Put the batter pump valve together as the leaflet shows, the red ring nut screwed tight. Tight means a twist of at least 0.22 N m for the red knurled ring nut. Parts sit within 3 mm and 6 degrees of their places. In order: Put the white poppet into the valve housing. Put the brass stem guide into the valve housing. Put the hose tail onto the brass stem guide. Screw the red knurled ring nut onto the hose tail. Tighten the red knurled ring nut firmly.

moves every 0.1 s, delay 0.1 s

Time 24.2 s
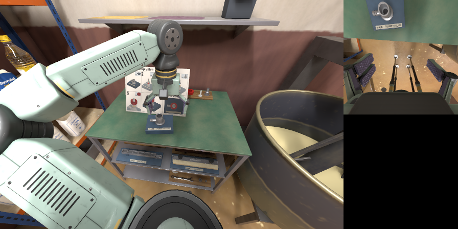C542 R493575336500600500600500493120e425540283

hold
R500497500
R500491500e500491500
R500485500e500484500
R500485500e499484500
R500492500e499491500
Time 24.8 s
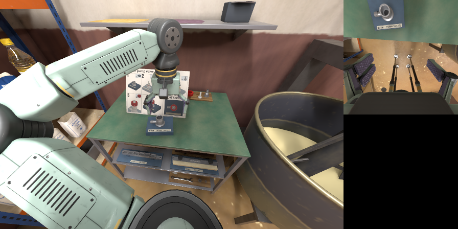C542 R493574336500600500600500492120e425540283

hold
R500500500
hold
hold
B501499500
B506496500
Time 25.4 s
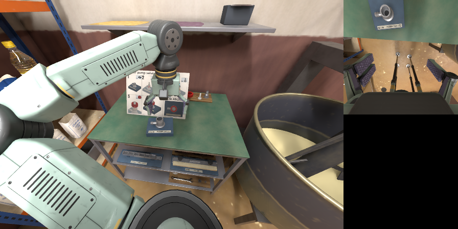C542 R493575336500600500600500492120e425540283

B515489500
B525482500
B534475499
B541470499
B547466500
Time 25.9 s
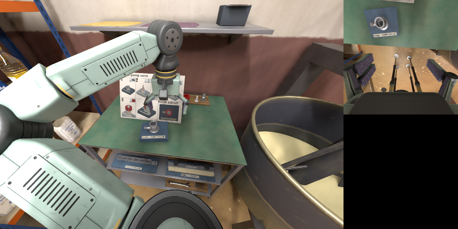C542 R493575336500600500600500492120e423540281

B550463500
B551462499
B550463499
B548465500
B544468500
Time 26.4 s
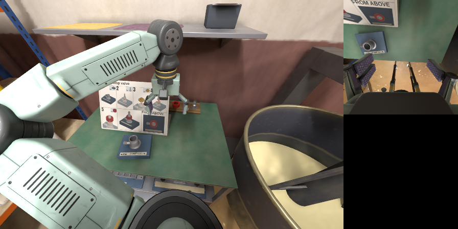C542 R493575336500600500600500492120e423540280

B537473500
B529479499
B519486499
B509493500
hold
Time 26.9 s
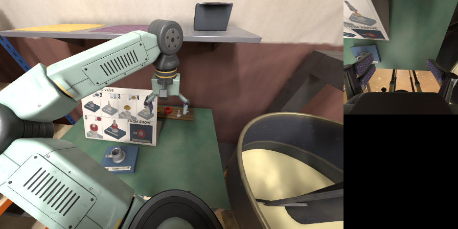C542 R493575336500600500600500492120e424540282

hold
hold
hold
hold
hold
R502509507500496500460
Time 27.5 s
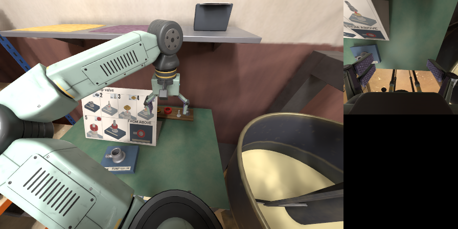C542 R493575336500600500600500492120e425540283

R505518516500491500460
R507527524500487500460
R508533529500484500460
R509534532501482500464e508511524
R509534533501482500500e508520529
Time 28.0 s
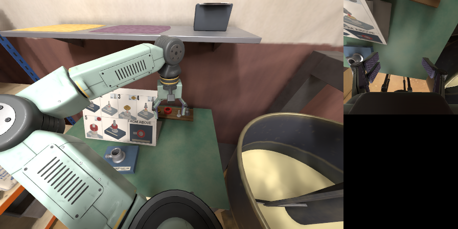C542 R496586346500600499599500511097e428541289

R510533535501482500500e510519529
R511532537501482500500e514512527
R511529537501482500500
R512527539501482500500
R512521542501482500500
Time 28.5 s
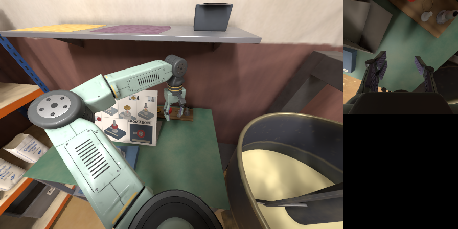C542 R502603365500600499590500543070e435549305

R512516544501482500500
R513509545501482500500
R514505546502482500500
R511505538502485500500
R508507529501488500500
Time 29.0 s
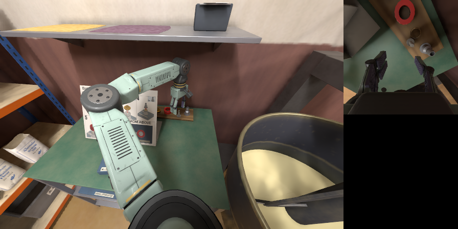C542 R508611388500600499571501571070e450553320

R505509517501492500500
R502509506501496500500
R500505501501498500500
R500502500501499500500
hold
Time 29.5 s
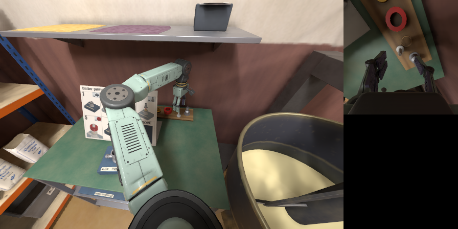C542 R511615397500600499560501580070e456556325

hold
hold
hold
R498507500500500500464
R497514501
R498518501
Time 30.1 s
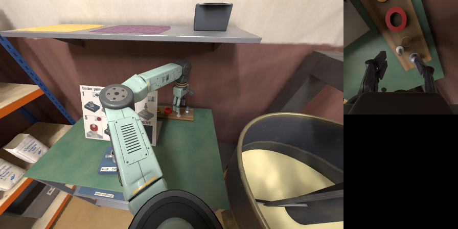C542 R510616397500600500560500580069e455556325

R500517500
R500513499
R500507500
R500503500
hold
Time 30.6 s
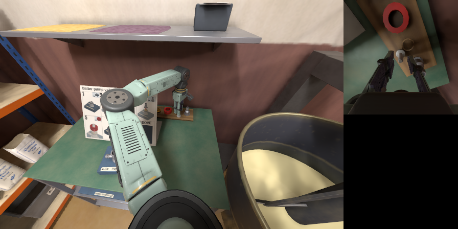C542 R510624397500600500560500580034e454560325

R500500500500500500473
hold
hold
hold
hold
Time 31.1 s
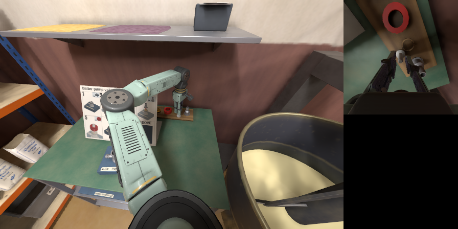C542 R510624397500600500560500580019e454560325

hold
hold
R500500500500500500496
hold
hold
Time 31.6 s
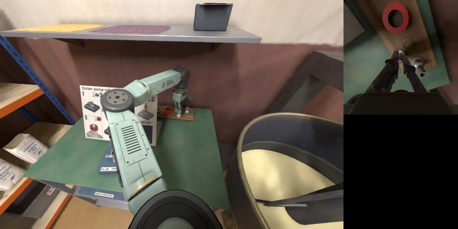C542 R510624397500600500560500580009e454560325

hold
hold
R500496500
R500491499
R498485492
R495481483
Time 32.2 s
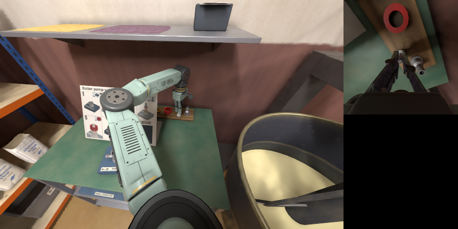C542 R510622396500600500560500580009e454559325

R490482468
R485485455
R483488448
R483490446
R481491447
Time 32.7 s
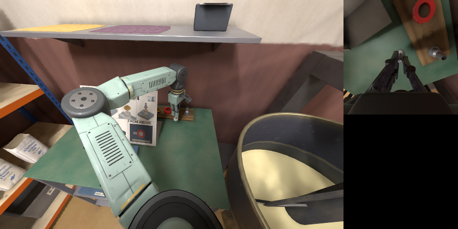C542 R503613375500600501560499580009e441552313

R478491448e467504463
R474490451e467510461
R470491454e471503456
R466490456e473500451
R463490459
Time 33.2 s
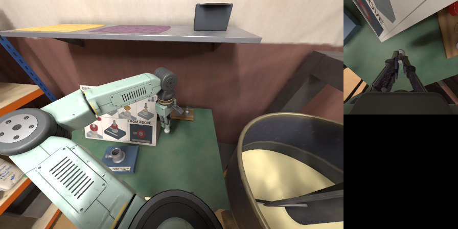C542 R489608348500600501560499580009e423551290

R459491463
R456491467e484504446
R452490471e489500444
R451490474e493501447
R450491479e494508452
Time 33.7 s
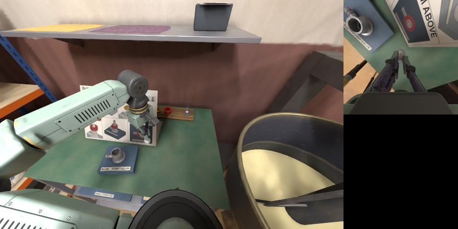C542 R466603330500600501560499580009e413553260

R448492481e497510457
R454494484e499509465
R460496486e502501470
R468498489e503498477
R475500492e502500483
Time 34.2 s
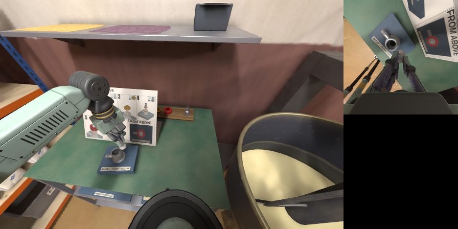C542 R442599321500600500560500580009e412557238

R482502495
R489504497
R495505498
R499504500
R500503500
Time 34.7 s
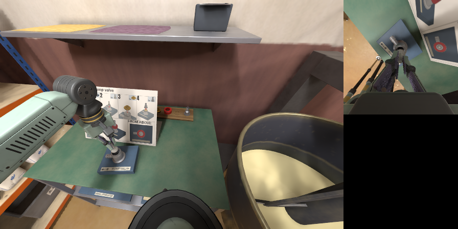C542 R435601318500600500560500580009e412558233

R500502500
hold
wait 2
R500501500
R500503500
R500505500
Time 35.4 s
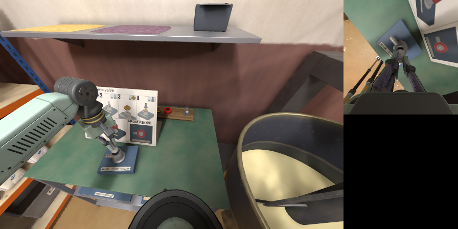C542 R435602318500600500560500580009e412558233

R500506500
R500506499
R500505499
R500505500
R500505500
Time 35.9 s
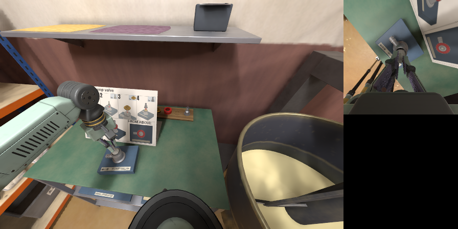C542 R435605318500600500560500580009e412560232

R500506500
R499506500
R500505500
R500505500
R500505500
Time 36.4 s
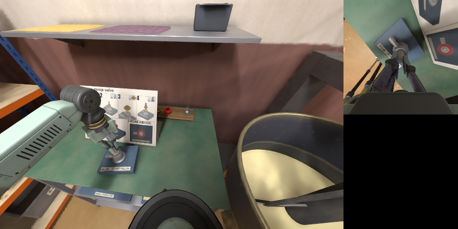C542 R435608318500600500560500580009e412562232

R500505500
R500506500
R500506500
R500506500
R500505500
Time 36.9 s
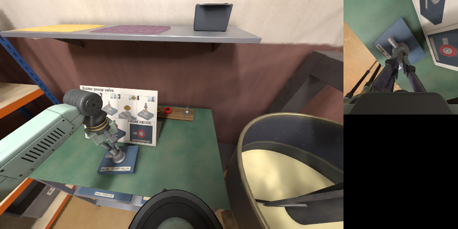C542 R435611318500600500560500580009e411563232

R500505500
R500505500
R500504500
R500500500
hold
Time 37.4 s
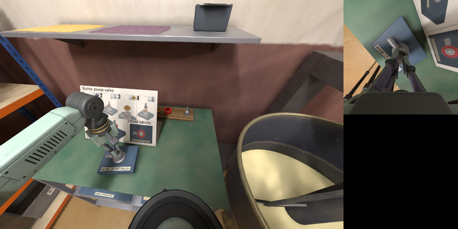C542 R435613318500600500560500580009e411564232

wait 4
R500500500500500500510
R500500500500500500509
hold
hold
R500499500500500500540
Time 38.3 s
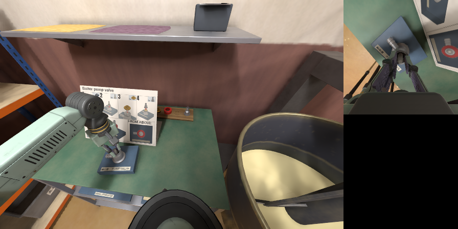C542 R435613318500600500560500580018e411564232

R500490500500500500540
R502479501500500500540
R516478508500500500540
R533486518500500500539
R543492524
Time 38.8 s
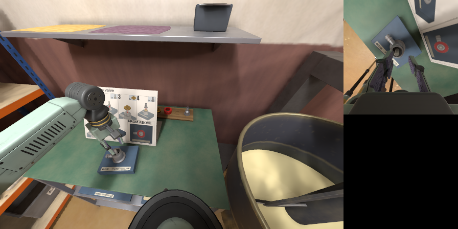C542 R439606321500600500560500580044e412560235

R547493525
R545494525
R544495525
R545495527
R546495528e514485548
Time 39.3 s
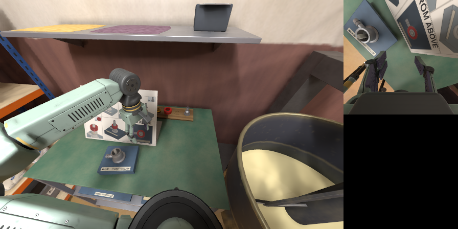C542 R464602335499600500560501580070e413552258

R543497529e517486546
R542498531
R540499533
R538500536e520509550
R536501539e522515551
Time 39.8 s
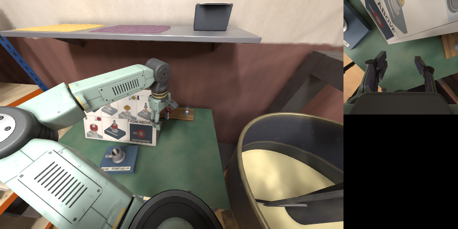C542 R487601352499600500560501580070e423545285

R531504542
R523505545
R516506549
R508509551
R501511551
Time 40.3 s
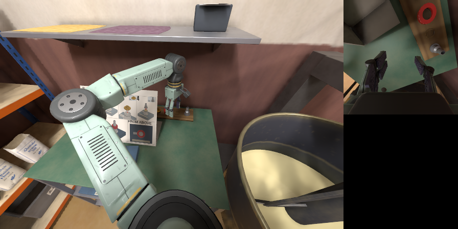C542 R501603376500600499560501580070e438551309

R490512550
R479514546e516509515
R468515539e509507509
R460516534e504509506
R455517529
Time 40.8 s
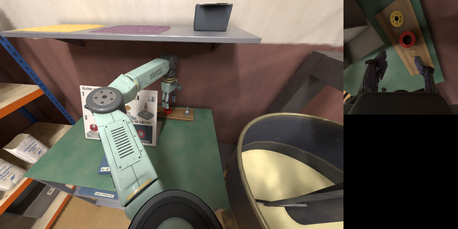C542 R492610400500600499560501580070e449556321

R454518525
R462517518
R474515510
R485510505
R493504502
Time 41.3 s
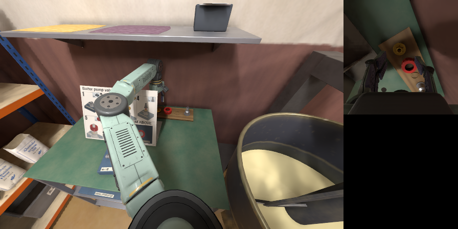C542 R474619410500600500560500580070e450562323

hold
hold
hold
Re502492500
Re505481498
Re507476498
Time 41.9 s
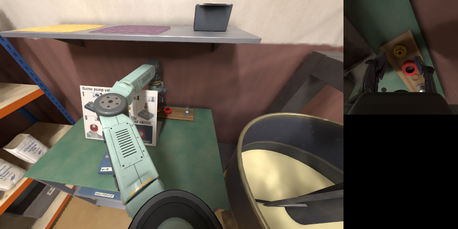C542 R473619410500600500560500580070e450562323

Re509476498
Re511476498
Re513477499
Re514479499
Re515481500
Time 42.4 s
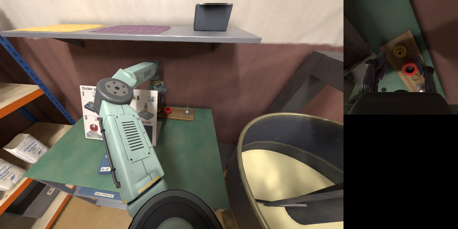C542 R473619410500600500560500580070e455549322

Re516482500
Re517483501
Re516486501
hold
hold
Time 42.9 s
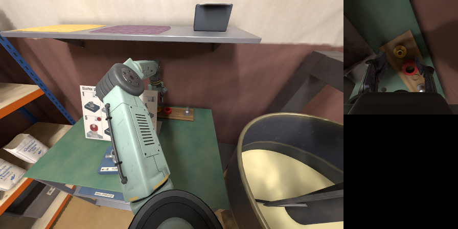C542 R473619410500600500560500580070e464539322

hold
R499509500500500500472
R499518500e491512502
R499523500e488516502
R499521500e489515502
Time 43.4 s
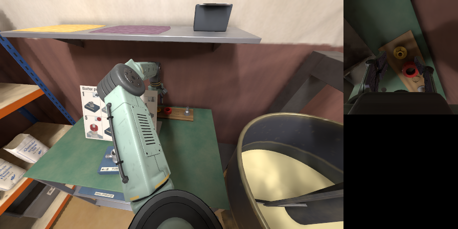C542 R473623410500600500560500580066e463541323

R501515500e492512501
R500510500e494509500
hold
hold
hold
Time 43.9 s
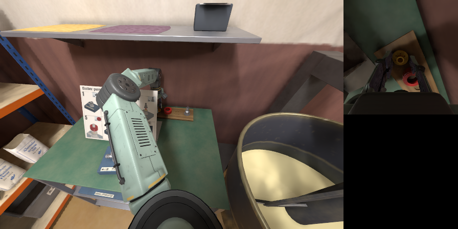C542 R473630410500600500560500580042e459547323

R500500500500500500467
hold
hold
hold
hold
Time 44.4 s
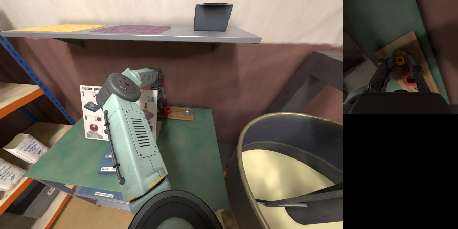C542 R473630410500600500560500580028e459547323

hold
hold
hold
hold
hold
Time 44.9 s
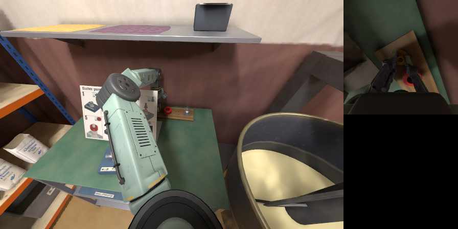C542 R473630410500600500560500580018e459547323

R500496500
R501491499e497499498
R505484497e495497496
R512480494e494495495
R525478488e493493493
R537478481e491495492
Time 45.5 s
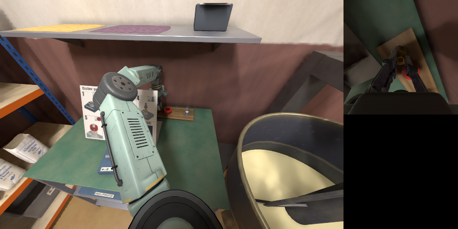C542 R475624409500600500560500580018e457545322

R540478476e489497492
R539477472e487500492
R532478467e483504491
R527480461e479507488
R517482456e475511486
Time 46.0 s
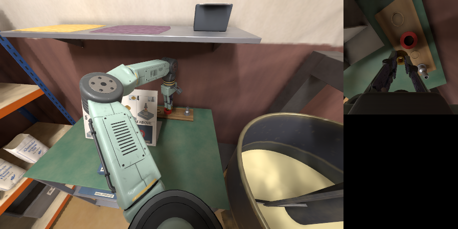C542 R495612395499600501560500580018e450544316

R510483452e471517484
R501484451e471514480
R494486450e473503474
R486489451e474495467
R479490453
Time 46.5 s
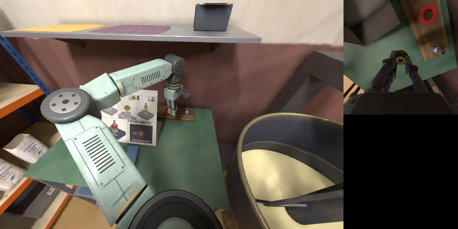C542 R499602369500600502560499580018e435548305

R472492456
R467494460
R462497463
R459499467
R456500470
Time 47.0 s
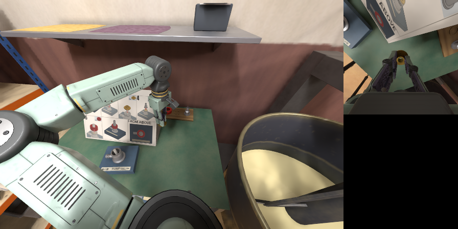C542 R484598347500600502560499580018e421548282

R455501473e486504451
R453502474e489503449
R454503474e491509453
R453503475e493513455
R454503476
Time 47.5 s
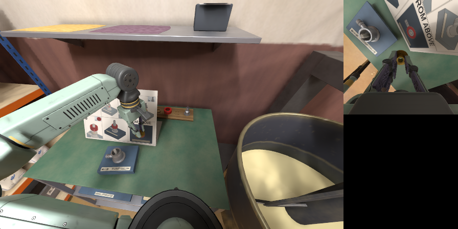C542 R459599332500600501560499580018e413552255

R459503479
R465503482e502501468
R472504485e506490472
R478504489e505493479
R486505493
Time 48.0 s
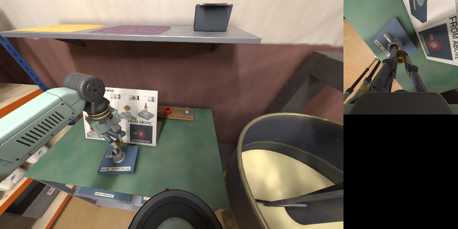C542 R439601321500600500560500580018e413556235

R493507497
R497507499
R500505500
hold
R500501500
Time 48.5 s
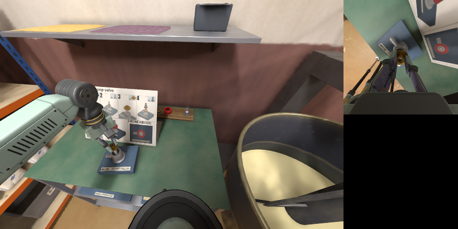C542 R434604319500600500560500580018e413557232

hold
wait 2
R500501499
R500503499
R500504499
R500505499
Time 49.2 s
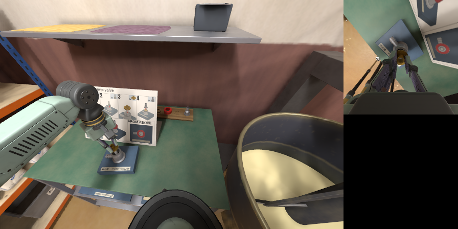C542 R434605319500600500560500580018e413557232

R500505500
R500504500
R501504500
R500505500
R500505500
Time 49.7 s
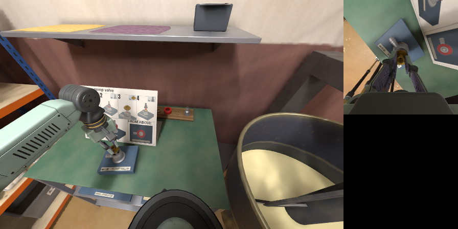C542 R434607318500600500560500580018e413559231

R500505500
R500505500
R500505500
R500504500
R500504500
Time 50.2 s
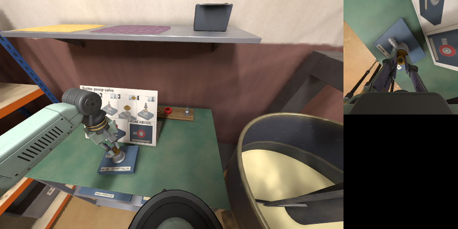C542 R434610318500600500560500580018e412560231

R500505500
R500505500
R500504500
hold
R500500500
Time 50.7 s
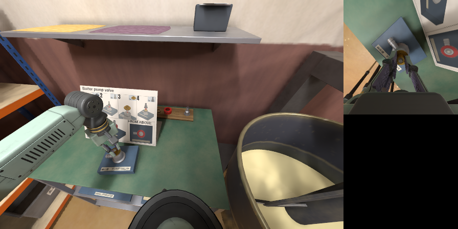C542 R434612318500600500560500580018e412561231

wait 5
R500500500500500500510
R500500500500500500508
hold
hold
R500498500500500500540
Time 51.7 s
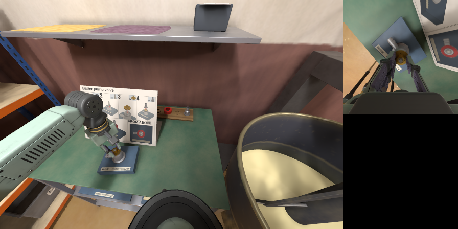C542 R434612318500600500560500580026e412561231

R503489501500500500540
R510480503500500500540
R527483509500500500539
R544492516
R552498519
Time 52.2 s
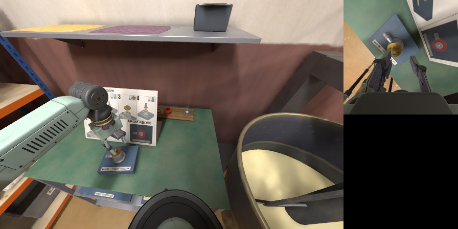C542 R443606321500600501560500580051e412557235

R554501518
R553502519
R551503521500500499500e508485548
R550503524
R550503527e512499557
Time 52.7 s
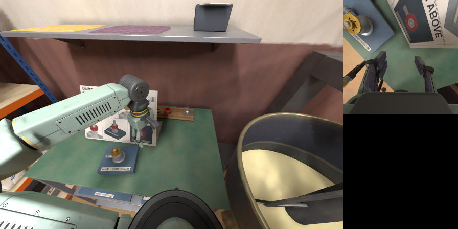C542 R471607332499600500560500580070e414550259

R547503530e514510560
R545503533e519506558
R542503536
R540503539
R536503542
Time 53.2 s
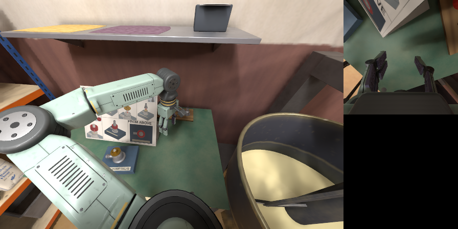C542 R496608350500600500560501580070e424549290

R534503545
R530503546
R528503550
R524503551
R522503552
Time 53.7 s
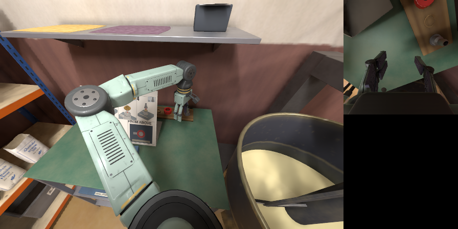C542 R513610375500600499560501580070e443551314

R521505551
R520506550
R516508542
R512510533
R505511518
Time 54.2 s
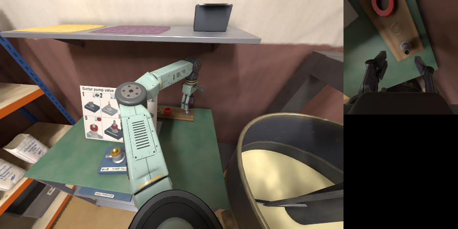C542 R524613400500600499560501580070e465557330

R500510507
R498507502
R499504501
hold
hold
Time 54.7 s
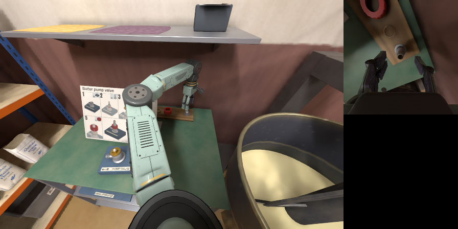C542 R525617403500600500560500580070e469559332

hold
R500506500500500500472
R500513500
R500517500
R500516500
R500511500
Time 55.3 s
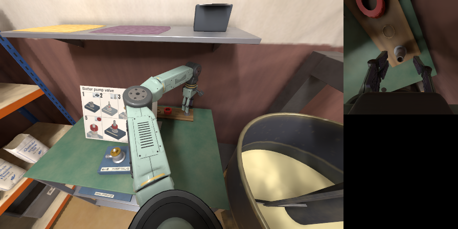C542 R525622403500600500560500580060e468562332

R500506500
hold
hold
R500500500500500500467
hold
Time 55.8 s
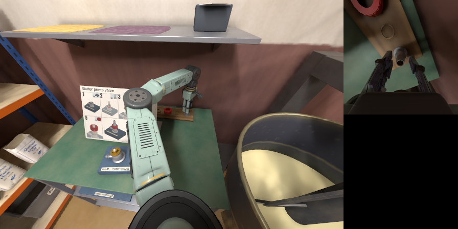C542 R525625403500600500560500580042e468563332

hold
hold
hold
hold
hold
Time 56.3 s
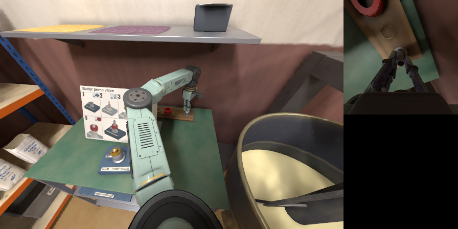C542 R525625403500600500560500580019e468563332

hold
hold
hold
R500496500
R499491499
R497485493
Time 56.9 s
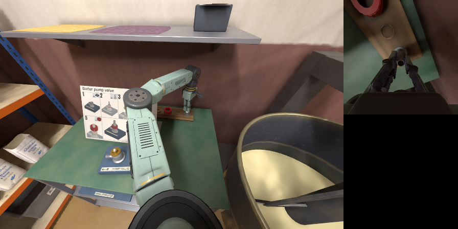C542 R525625403500600500560500580018e468563332

R494482485
R487482472
R482484460
R480486454
R480489452
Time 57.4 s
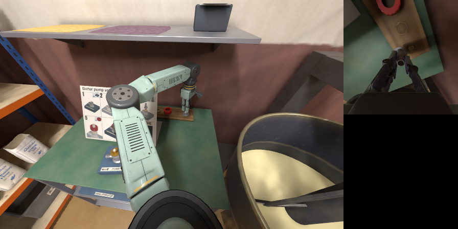C542 R520616391500600501560499580018e457557326

R479491453
R478491454
R475491455
R473490455
R470490457
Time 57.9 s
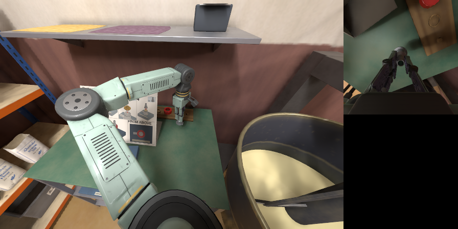C542 R508611366500600501560499580018e437551309

R469490460
R465490462
R462490464e475498452
R460491467e478500451
R459490470
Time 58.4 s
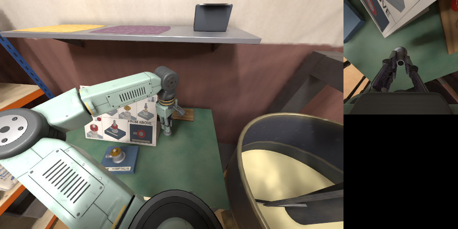C542 R490605344500600501560499580018e422549285

R457490473
R455491475
R453491477
R453491480
R451491482
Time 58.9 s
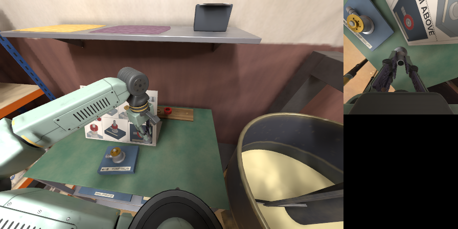C542 R467600330500600501560499580018e413553258

R452492484e501499460
R456493486e506487462
R463495488e505492471
R471497490
R477500492
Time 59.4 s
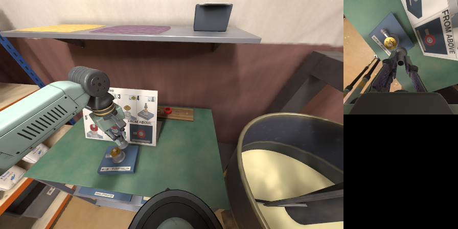C542 R443597321500600500560499580018e413553238

R484502495
R489503497
R495504498
R499505499
hold
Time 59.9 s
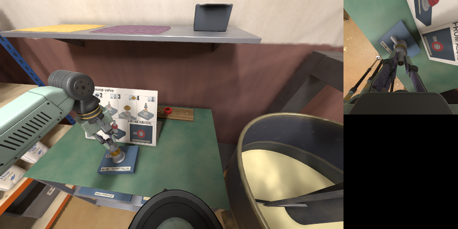C542 R435598318500600500560500580018e413556233

R500501500
hold
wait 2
R500501500
R500503500
R501504500
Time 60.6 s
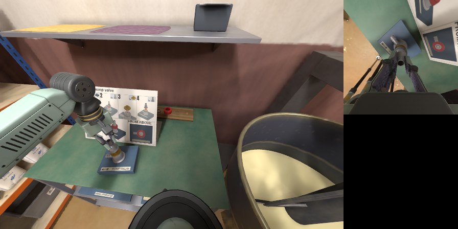C542 R435599318500600500560500580018e413557233

R501505500
R500505500
R500505499
R500505499
R500505500
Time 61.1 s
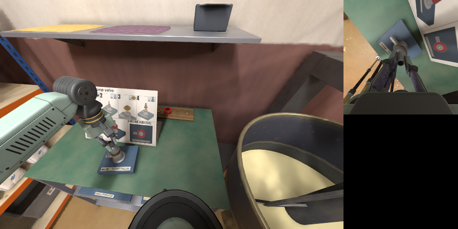C542 R435602318500600500560500580018e413558232

R500505501
R500505500
R500504500
hold
R500499500
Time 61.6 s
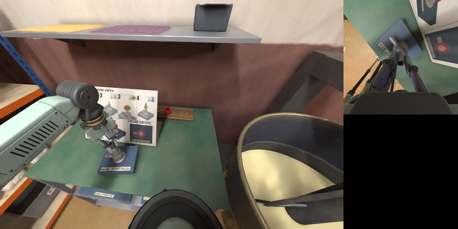C542 R435604318500600500560500580018e412559232

hold
hold
hold
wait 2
R500500500500500500510
R500500500500500500508
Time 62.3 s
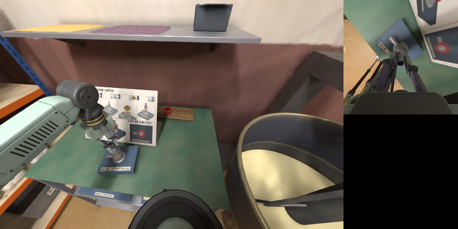C542 R435604318500600500560500580018e412559232

hold
hold
R500494500500498500540
R500482500500496500540
R509477504500495500540
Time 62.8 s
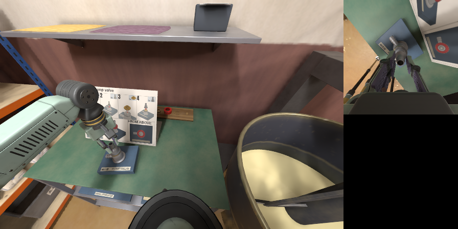C542 R435603318500600500559500581027e412559232

R525482512500493500540
R538490519500491500537
R544497522500491500500
R547500523500491500500e505480538
R548502524500490499500e507482541
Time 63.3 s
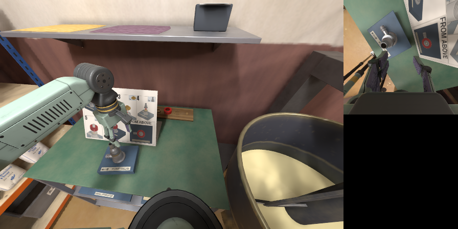C542 R449595325499600500548500588067e414549244

R547502525500490499500e504497547
R547503526500491499500e506500551
R545505527501491499500e509503552
R544506529501491500500e512506553
R541507532501491500500e517502551
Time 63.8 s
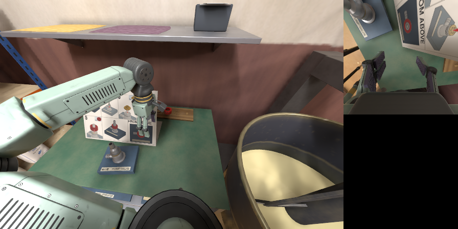C542 R475597339500600500531500595078e418545270

R538509535501491500500e521500548
R534510539501491499500e521512550
R530511541501491499500e522515547
R525513544501491500500e525509541
R520514546501491500500
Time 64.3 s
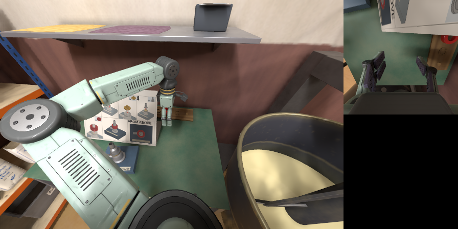C542 R495602359500600499514501599078e429549298

R512516548501491500500
R502517549501491500500
R494518549501491500500
R487519549501491500500
R482519547502491500500
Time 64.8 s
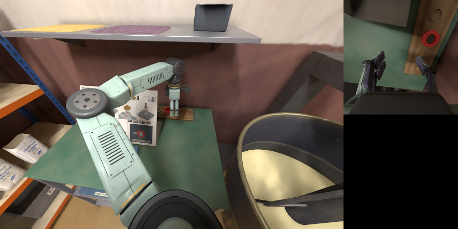C542 R500610385500600499496501600078e443554316

R479519547502490500500
R480519540501491500500
R486518528501494500500
R491514516502497501500
hold
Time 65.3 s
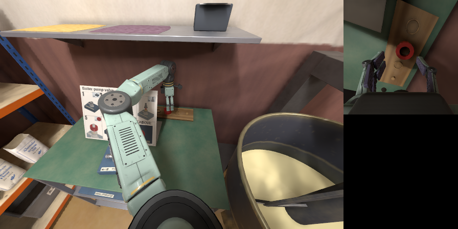C542 R493620406501600499481501598078e453562325

R497501501501500500500
R498500500
hold
hold
hold
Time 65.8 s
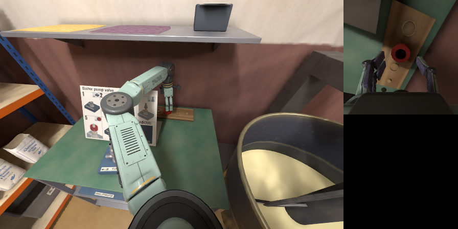C542 R491622408500600500480500598078e453563325

R500500500e503488499
Re506477498
Re509472497
Re511472497
Re513474498
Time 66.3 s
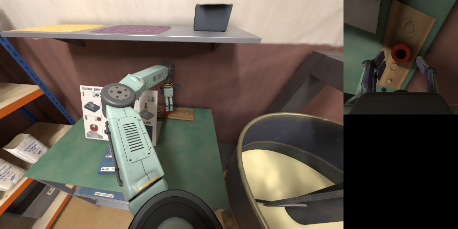C542 R491622408500600500480500598078e456555325

Re514476498
Re516477498
Re517478498
Re517481499
hold
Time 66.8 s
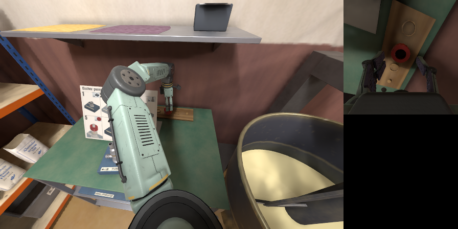C542 R491622408500600500480500598078e464542323

hold
hold
R499509500
R499518500e493513504
R499523500e489519504
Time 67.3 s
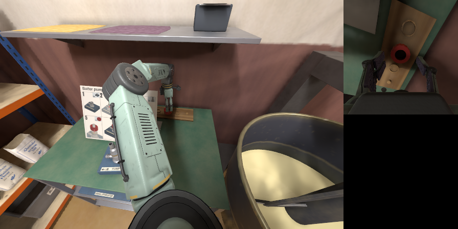C542 R491624408500600500480500598078e466540324

R500521500e490518504
R500515499e492514503
R500509500e494509501
R500504500e497505501
hold
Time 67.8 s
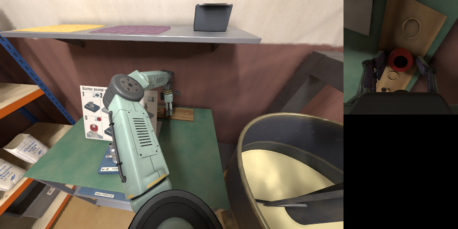C542 R491633408500600500480500598078e461548325

hold
R500499500500500500469
hold
hold
hold
hold
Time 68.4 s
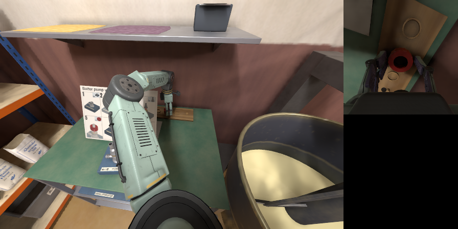C542 R491633408500600500480500598065e461549325

hold
hold
hold
hold
hold
R501496500
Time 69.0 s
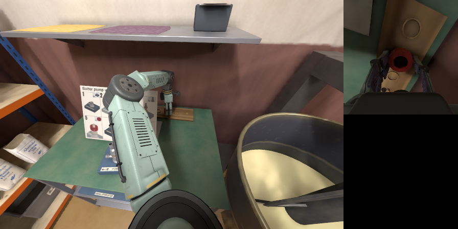C542 R491633408500600500480500598056e461549325

R501491500500499500500e497501499
R501487499500495500500e494502498
R500486496500491500500e493499496
R505484487500486500500e488496492
R511482476500483500500e482494487
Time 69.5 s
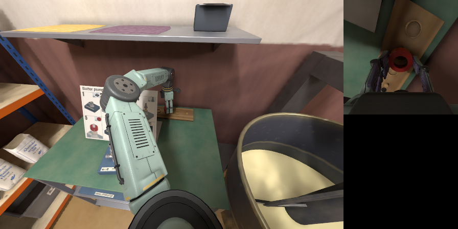C542 R491627406500600500470500595056e459548324

R514481468500482500500e478494484
R515480463499481500500e477498484
R515479461499481500500e475504484
R513480460499482500500e476509486
R509481459499481499500e476509484
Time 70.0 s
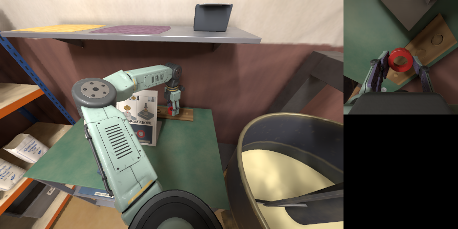C542 R499616388500600501439499579056e447547315

R505482457498481499500e477509483
R501482456498481500500e478504480
R498483457499481500500e480497477
R493484457499481500500e478502476
R487484458498481500500e477501472
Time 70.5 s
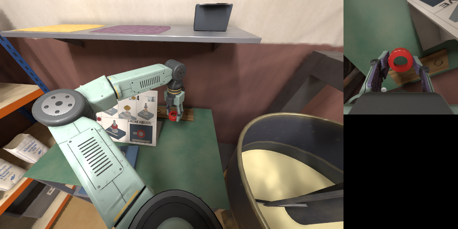C542 R500606364500600502415499553056e434548304

R479486463498482499500
R473488466498482499500
R466489469499481500500
R462492474499481500500
R459494477499481500500
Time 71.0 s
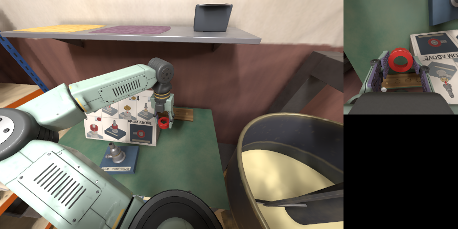C542 R486599346500600501402500520056e423546285

R457495479499481500500
R457495480499481500500
R457495480499481500500
R459496481499482500500
R458496480499482500500
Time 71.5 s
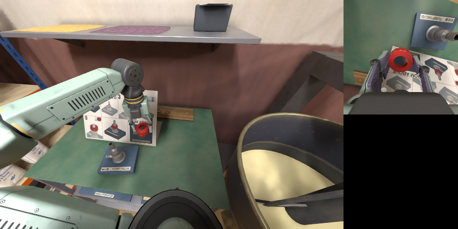C542 R463596334500600501401501485056e416546260

R458496478500481500500
R460496477500481501500
R462497478499482501500
R465498480499482500500
R473502484500481500500
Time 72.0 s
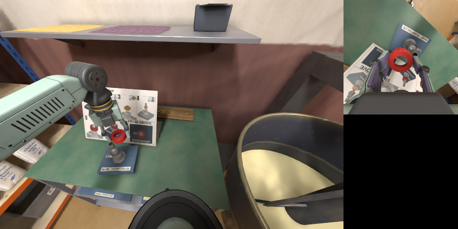C542 R441594323500600500413500451056e415546238

R482507489500481501500
R492514495499484501500
R497520498499487500500
R500521500500489500500
R500518500501491500500
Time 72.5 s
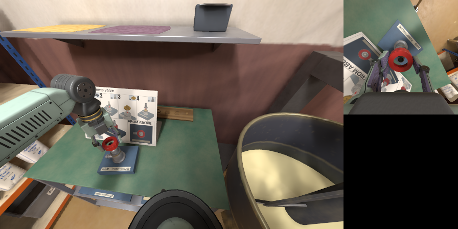C542 R434601318500600499432500427056e417547230

R500514500501494500500
R500511500500496500500
R500507500
R500505500
hold
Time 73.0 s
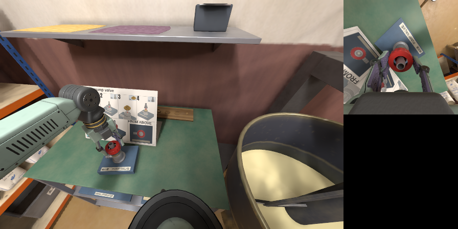C542 R434608318500600500438500421056e416548230

R500501500
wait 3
R500501500
R500503500
R500505499
R500505499
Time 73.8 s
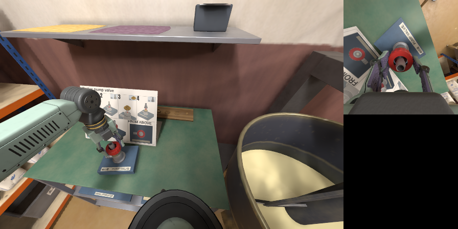C542 R434609318500600500438500421056e416549230

R500505500
R500505500
R500505500
R500505500e498506500
R500505500
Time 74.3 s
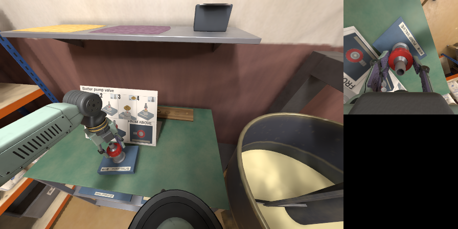C542 R434612318500600500438500421056e415550230

R500505500
R500504500
R500504500
R500504500
hold
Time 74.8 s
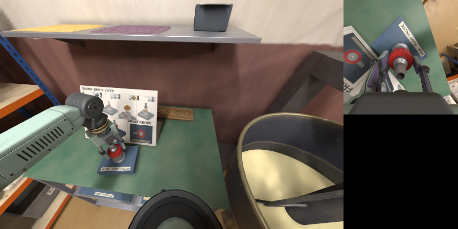C542 R434614318500600500438500421056e415552230

R500500500
hold
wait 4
R500500500500523500500
R500500501500546500500
R500500501500555500500
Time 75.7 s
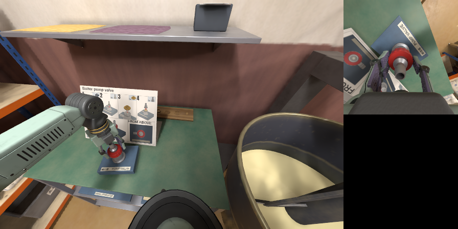C542 R434614318500600500428500430056e414553230

R500500501500554500500
R500500501500555500500
R500500501500556500500
R500500501500556500500
R500500501500554500500
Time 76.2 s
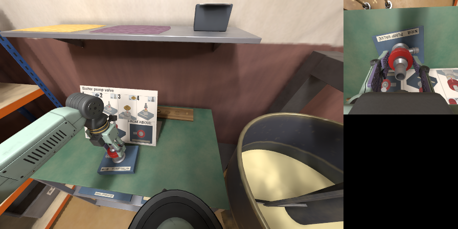C542 R434614318500600500404500527056e412563231

R501500501500556500500e499505503
R501500501500556500500e500499501
R501500501500555500500
R501500501500555500500e500499501
R501500501500556500500e501494500
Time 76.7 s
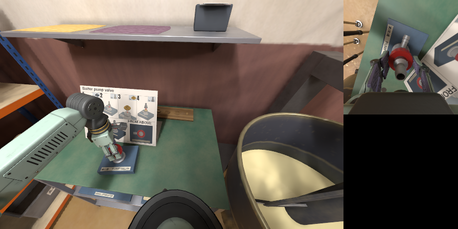C542 R435614318500600500474500597056e411567232

R501500501500555500500
R501500501500555500500e499505503
R501500501500556500500e501494501
R501500501500555500500
R501500501500553500500
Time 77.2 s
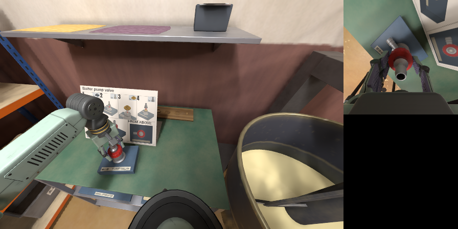C542 R435614318500600500571500571056e411567232

R501500501500539500500
R501500501500523500510
R501500501500511500509
hold
hold
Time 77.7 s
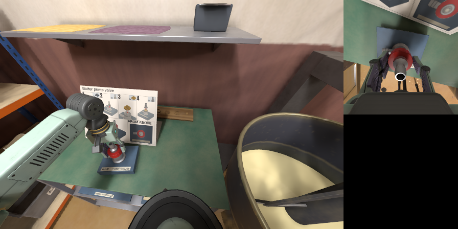C542 R435614318500600500599500516061e410571233

R500500500500495500500
R500500500500476500500
R499500500500456500500
R499500500500447500500e503483496
R500500500500446500500
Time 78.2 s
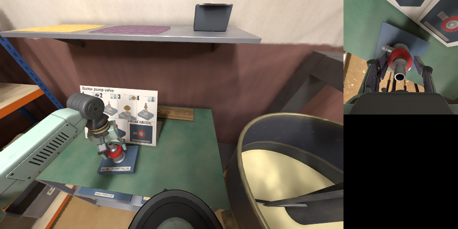C542 R435614318500600500587500549065e411568232

R500500500500444500500
R500500500500444500500
R500500500500445500500
R500500500500445500500
R500499500501446500500
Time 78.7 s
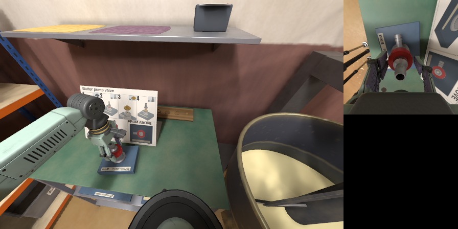C542 R435615318500600500502500600065e413559231

R500500500501445500500e507480496
R500500500500445500500
R500500500500446500500e502494499
R500500500500445500500e500500499
R500500500500444500500e498505499
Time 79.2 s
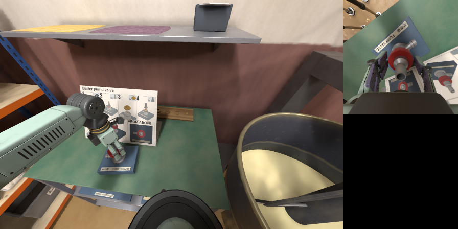C542 R435614319500600500415500553065e415550230

R500500500500445500500
R500500500500446500500e499502499
R499500499500444500500e499503499
R500500500500445500500e501498499
R500500500500444500500e500500500
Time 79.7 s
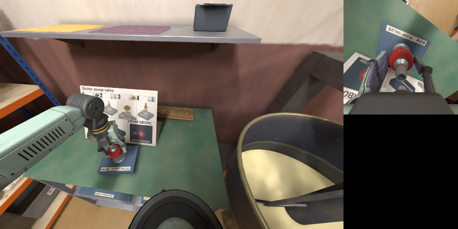C542 R435615318500600500411500454065e415551230

R500500500500445500500
R500500500500444500500e499502500
R500500500500444500500e499503500
R500500500500445500500e499503500
R500500500500445500500e500500500
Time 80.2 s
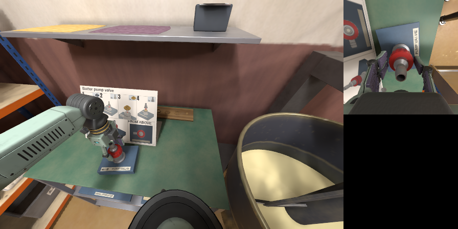C542 R435614319500600500496500400065e415550230

R500500500500445500500
R500500500500448500500
R500500500500468500500
hold
hold
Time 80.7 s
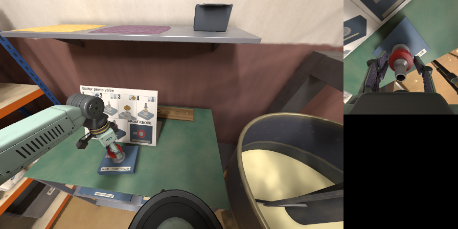C542 R435614319500600500576500435065e417545230

R500499500500500500486
hold
R500500500
hold
hold
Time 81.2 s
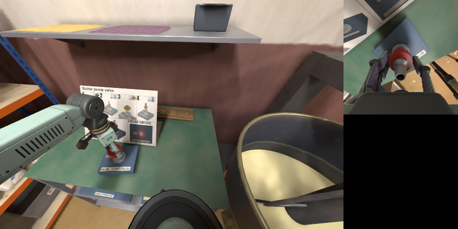C542 R435614319500600500577500436057e417545230

hold
R500501500500500500493
R500501500500500500504
hold
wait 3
R500501500500524500500
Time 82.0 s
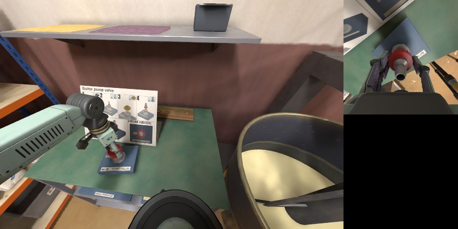C542 R435614319500600500577500436057e417545230

R500501500500547500500e492521501
R500501500500554500500
R500501500500556500500
R500501500500556500500
R500501501500555500500
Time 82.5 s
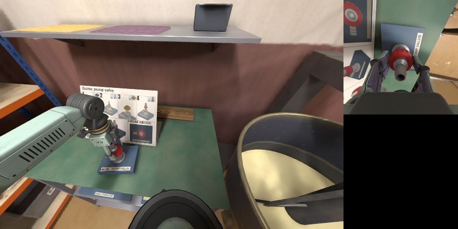C542 R435614318500600500501500400057e414553230

R500501501500555500500
R500501501500556500500e495520504
R500501501500556500500
R500501502500556500500
R500501502500556500500
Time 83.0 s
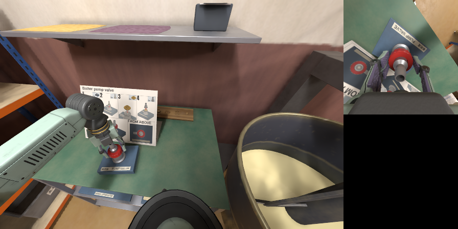C542 R435614318500600500414500449057e412563231

R500501502500555500500e498507502
R500501502500556500500e500498501
R501501502500556500500
R501501502500556500500e500499502
R501501502501555500500e501496500
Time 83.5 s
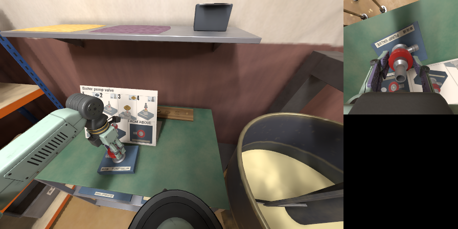C542 R434614318500600500413500549057e411567232

R501501502501556500500
R502501502500556500500e498507502
R502501501500556500500e501495501
R502501501500556499500
R502501501500556499500e499504500
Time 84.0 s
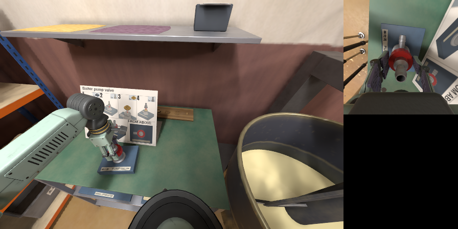C542 R434614318499600500498500600057e411566232

R502501501500556499500e500497499
R502501501500556499500
R502501500500553499500e499507501
R502501500500539499500
R501501500500523500510e501496500
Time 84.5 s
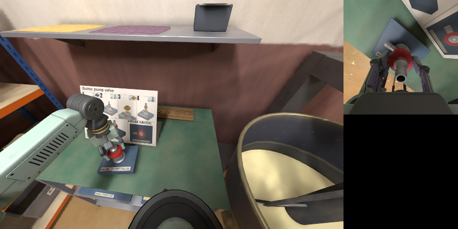C542 R434615318500600500583500556057e411568232

R501501500500511500508
hold
hold
R500500500500496499500
R500500500500477499500
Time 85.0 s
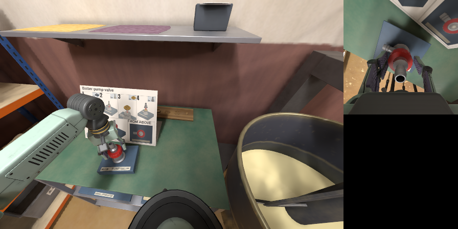C542 R435615318500600500590500544065e411567232

R500500500500456500500
R500499500500446501500
R500499500500444500500
R500500500500445500500
R500500500500444500500
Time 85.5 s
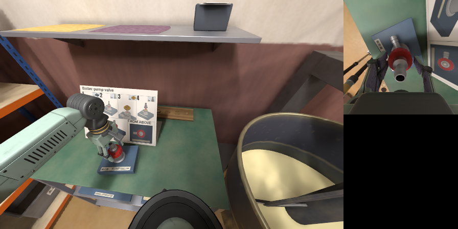C542 R435615319500600500525500597065e412561231

R500500500501446500500e506480496
R500500500500444500500
R500500500500444500500
R500500500500446500500e503492498
R500500499500445500500e501498499
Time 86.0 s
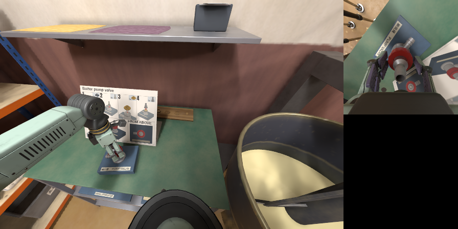C542 R435615319500600500429500571065e415551230

R500500500500445500500e501497500
R500500500500445500500e499502499
R500500500500444500500
R500500500500445500500e499502499
R500499500500445500500e499503499
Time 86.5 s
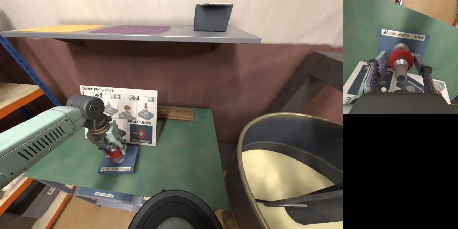C542 R435615318500600500403500474065e416549230

R500500501500445500500e499503500
R500500500500445501500e500500500
R500500500500446500500e499503499
R500500500500445500500e499502499
R500500500500445500500e501497500
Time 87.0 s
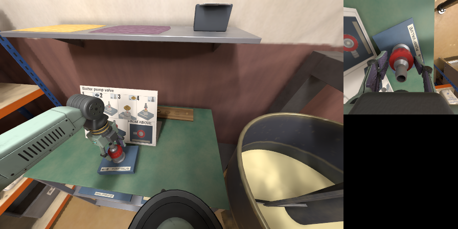C542 R435615319500600500473500404065e415551230

R500500500500444500500e500501500
R500500500500445500500
R500500500500448500500e504488500
R500500500500468500500
hold
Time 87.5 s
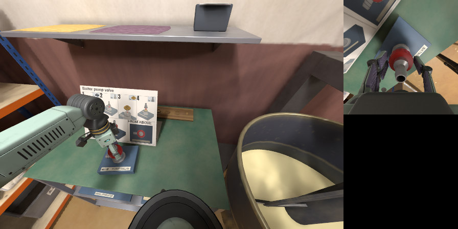C542 R435615319500600500565500424065e416548230

R500500500500498500500
R500500500500500500486
hold
hold
hold
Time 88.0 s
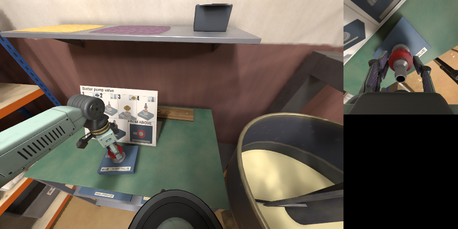C542 R435615319500600500568500427058e416547230

hold
hold
R500500500500500500493
R500500500500500500504
hold
hold
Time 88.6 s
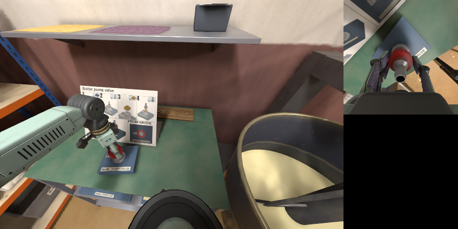C542 R435615318500600500568500427056e416547230

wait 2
R499500500500523500500
R500500500500546500500
R499500500500554500500
R499500501500556500500
R499500501500555500500
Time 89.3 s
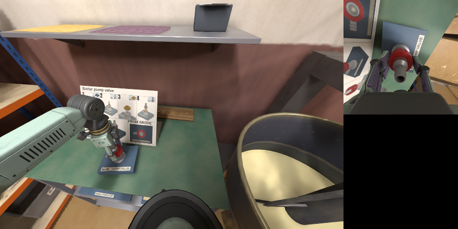C542 R435615318500600500510500400056e414553230

R499500501500555500500e494521503
R500500501500556500500
R500500502500556500500
R500500502500556500500
R500500502501556500500
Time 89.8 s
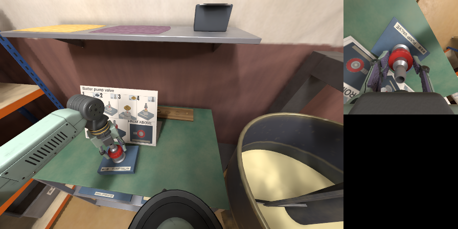C542 R435615318500600500419500442056e412563231

R500500502501555500500
R500500502501555500500e500501501
R501500502501556500500
R501500502500555500500
R501500502500555500500e500498501
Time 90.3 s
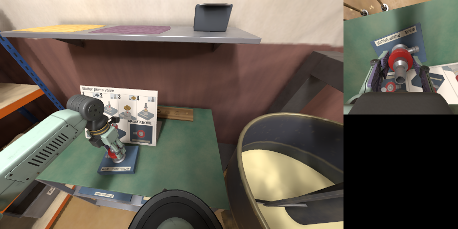C542 R434615318500600500409500541056e411567232

R502500502501555499500e501494498
R502500502501556499500
R502500501500556499500e499505502
R502500501500557500500e501494500
R502500501500556500500
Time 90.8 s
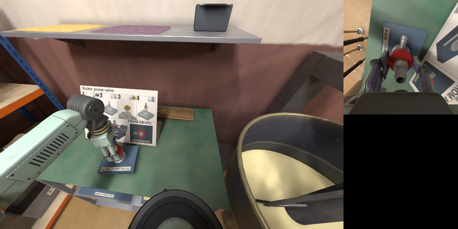C542 R434615318500600500490500599056e411568232

R502500501500555499500
R502500500500556499500e500499499
R502500500500556500500e501493499
R502500500500552500500
R501500500500540500500
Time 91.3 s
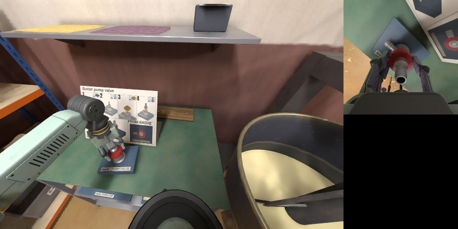C542 R434616319500600501580500560056e411568232

R501500500499524500510
R501500500499511500509
hold
hold
R500500500500496500500
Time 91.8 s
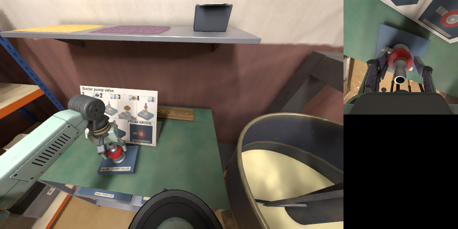C542 R435616319500600500595500532065e410570233

R500500500500477500500
R500500499500456500500
R500500499500446500500
R500500500500444500500
R500500501501445500500
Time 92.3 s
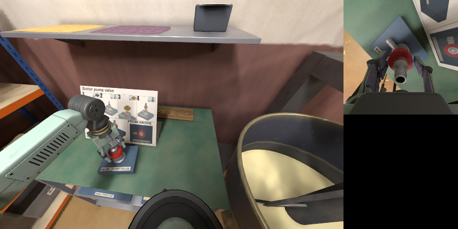C542 R435616318500600500564500577065e411566232

R500500500501446500500
R500500500500446500500e505481497
R500499500500444500500
R500499500500445500500
R500500500500446499500
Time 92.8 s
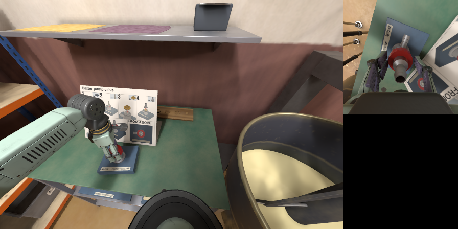C542 R435615319500600500456500590065e413556231

R500500500500444500500
R500500500500444500500e502494499
R500500500500445500500e500499498
R499500500500446500500e499502499
R500500500500445500500e500500500
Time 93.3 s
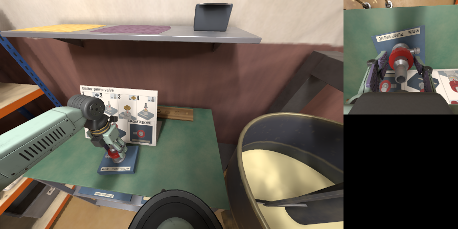C542 R435616318500600500400500507065e415550230

R500500500500445500500e502494499
R500500500500445500500e500500499
R500500500500445500500e500500500
R500500500500445500500e498506499
R500500500500444500500e500501500
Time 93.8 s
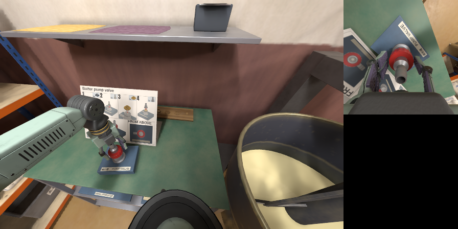C542 R435616318500600500444500417065e415550230

R500500500500446500500e502495500
R500500500499444500500e500498501
R500500500500445500500e501497500
R500500500500448500500e499503500
R500500500500467500500e497508500
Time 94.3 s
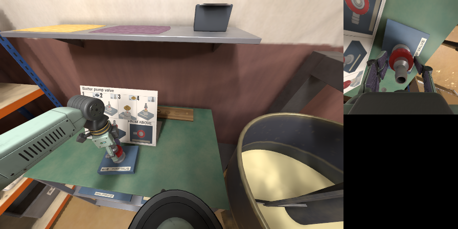C542 R435616318500600500543500410065e416550230

R500500500500490500500
hold
R500500500500500500482
hold
R500500500
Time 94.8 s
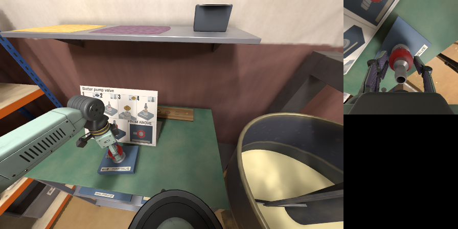C542 R435616319500600500559500419062e415552230

hold
hold
hold
hold
hold
R500500501500523500500
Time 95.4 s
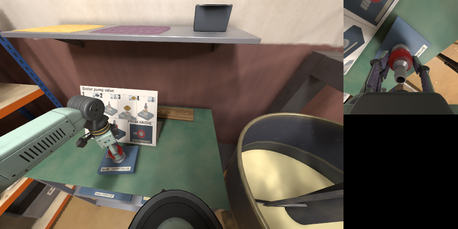C542 R435616318500600500559500419056e415552230

R500500501500546500500
R500500501500555500500
R500500501500555500500e494521502
R500500501500555500500
R500500501500556500500
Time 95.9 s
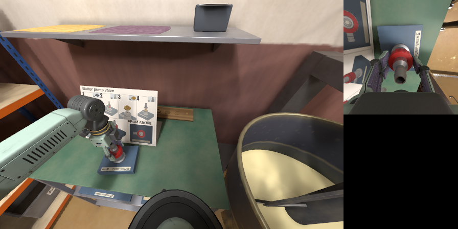C542 R435616318500600500489500401056e413559231

R500500501500555500500
R500500502500556500500
R500500502500556500500
R500500502501556500500
R501500502501556500500e500500500
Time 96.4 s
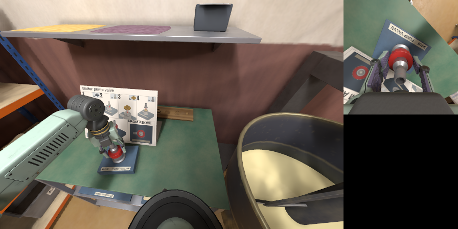C542 R435616318500600500409500459056e411567232

R501500502501556500500
R501500502500555500500
R501500502500556499500e500497499
R501500502501556499500e501494498
R501500501500555499500
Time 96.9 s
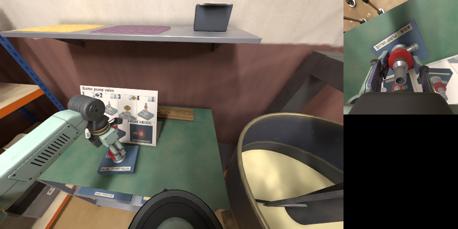C542 R434616318500600500418500558056e411568232

R502500501500556499500e500500501
R502500501500555499500e501495500
R502500501500556499500
R502500501500556500500
R502500500500556500500e500498499
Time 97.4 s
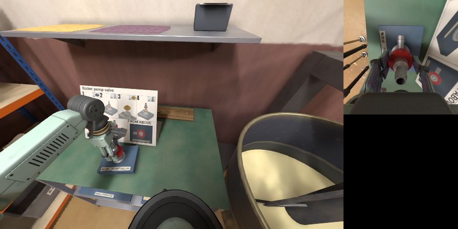C542 R434616318500600500507500600056e411568232

R501500500500554499500e501494499
R501500500500546499500
R501500500500537500500
R501500500500528500500
R501500500500521500500
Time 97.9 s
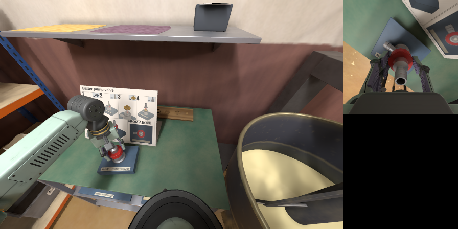C542 R434616318500600500583500556056e410570232

R501500500500515500500
R501500500500512500500
hold
R500500501500503500500
R500500501500502500500
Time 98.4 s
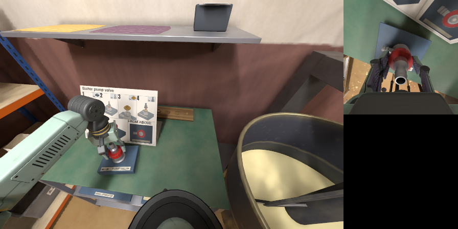C542 R435616318500600500594500533056e410572233

hold
R500500501500502500510
hold
hold
hold
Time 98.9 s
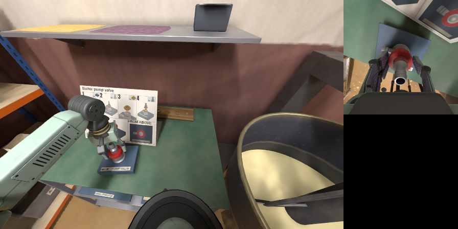C542 R435616318500600500595500532064e410572233

R500498500500500500519
R500489500e502483497
R500477500e505468497
R500467500e505470498
R500463499e504479500
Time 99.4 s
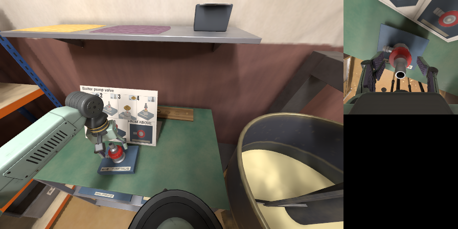C542 R435611318500600500595500532084e411565232

R501467497e504483499
R503472493
R505476483e507485485
R508478475e513477473
R508482474e514480472
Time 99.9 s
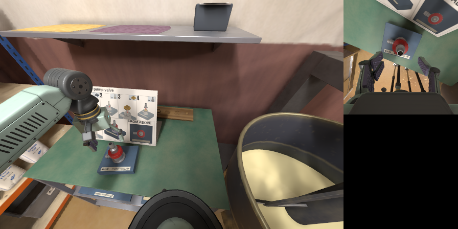C542 R436594315500600500595500532085e414555229

R507487479e510490479
R505491486
R503494491
hold
hold
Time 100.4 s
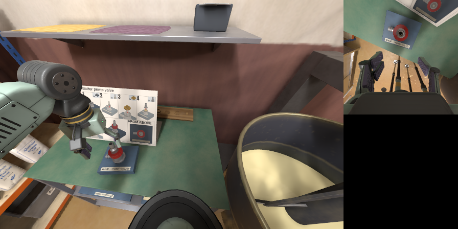C542 R439587305500600500595500532085e419549219

R500500500
hold
hold
hold
hold
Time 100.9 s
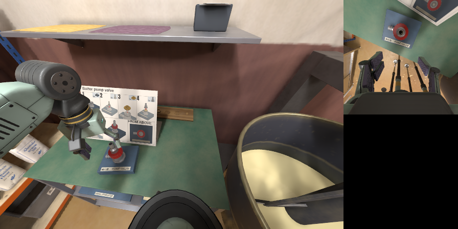C542 R439587304500600500595500532085e419549219

hold
hold
hold
hold
hold
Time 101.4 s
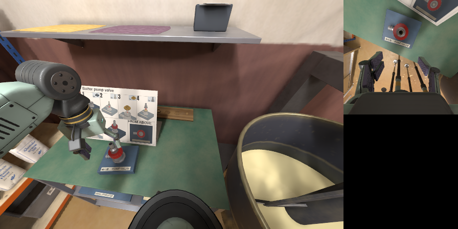C542 R439587304500600500595500532085e419549219

done
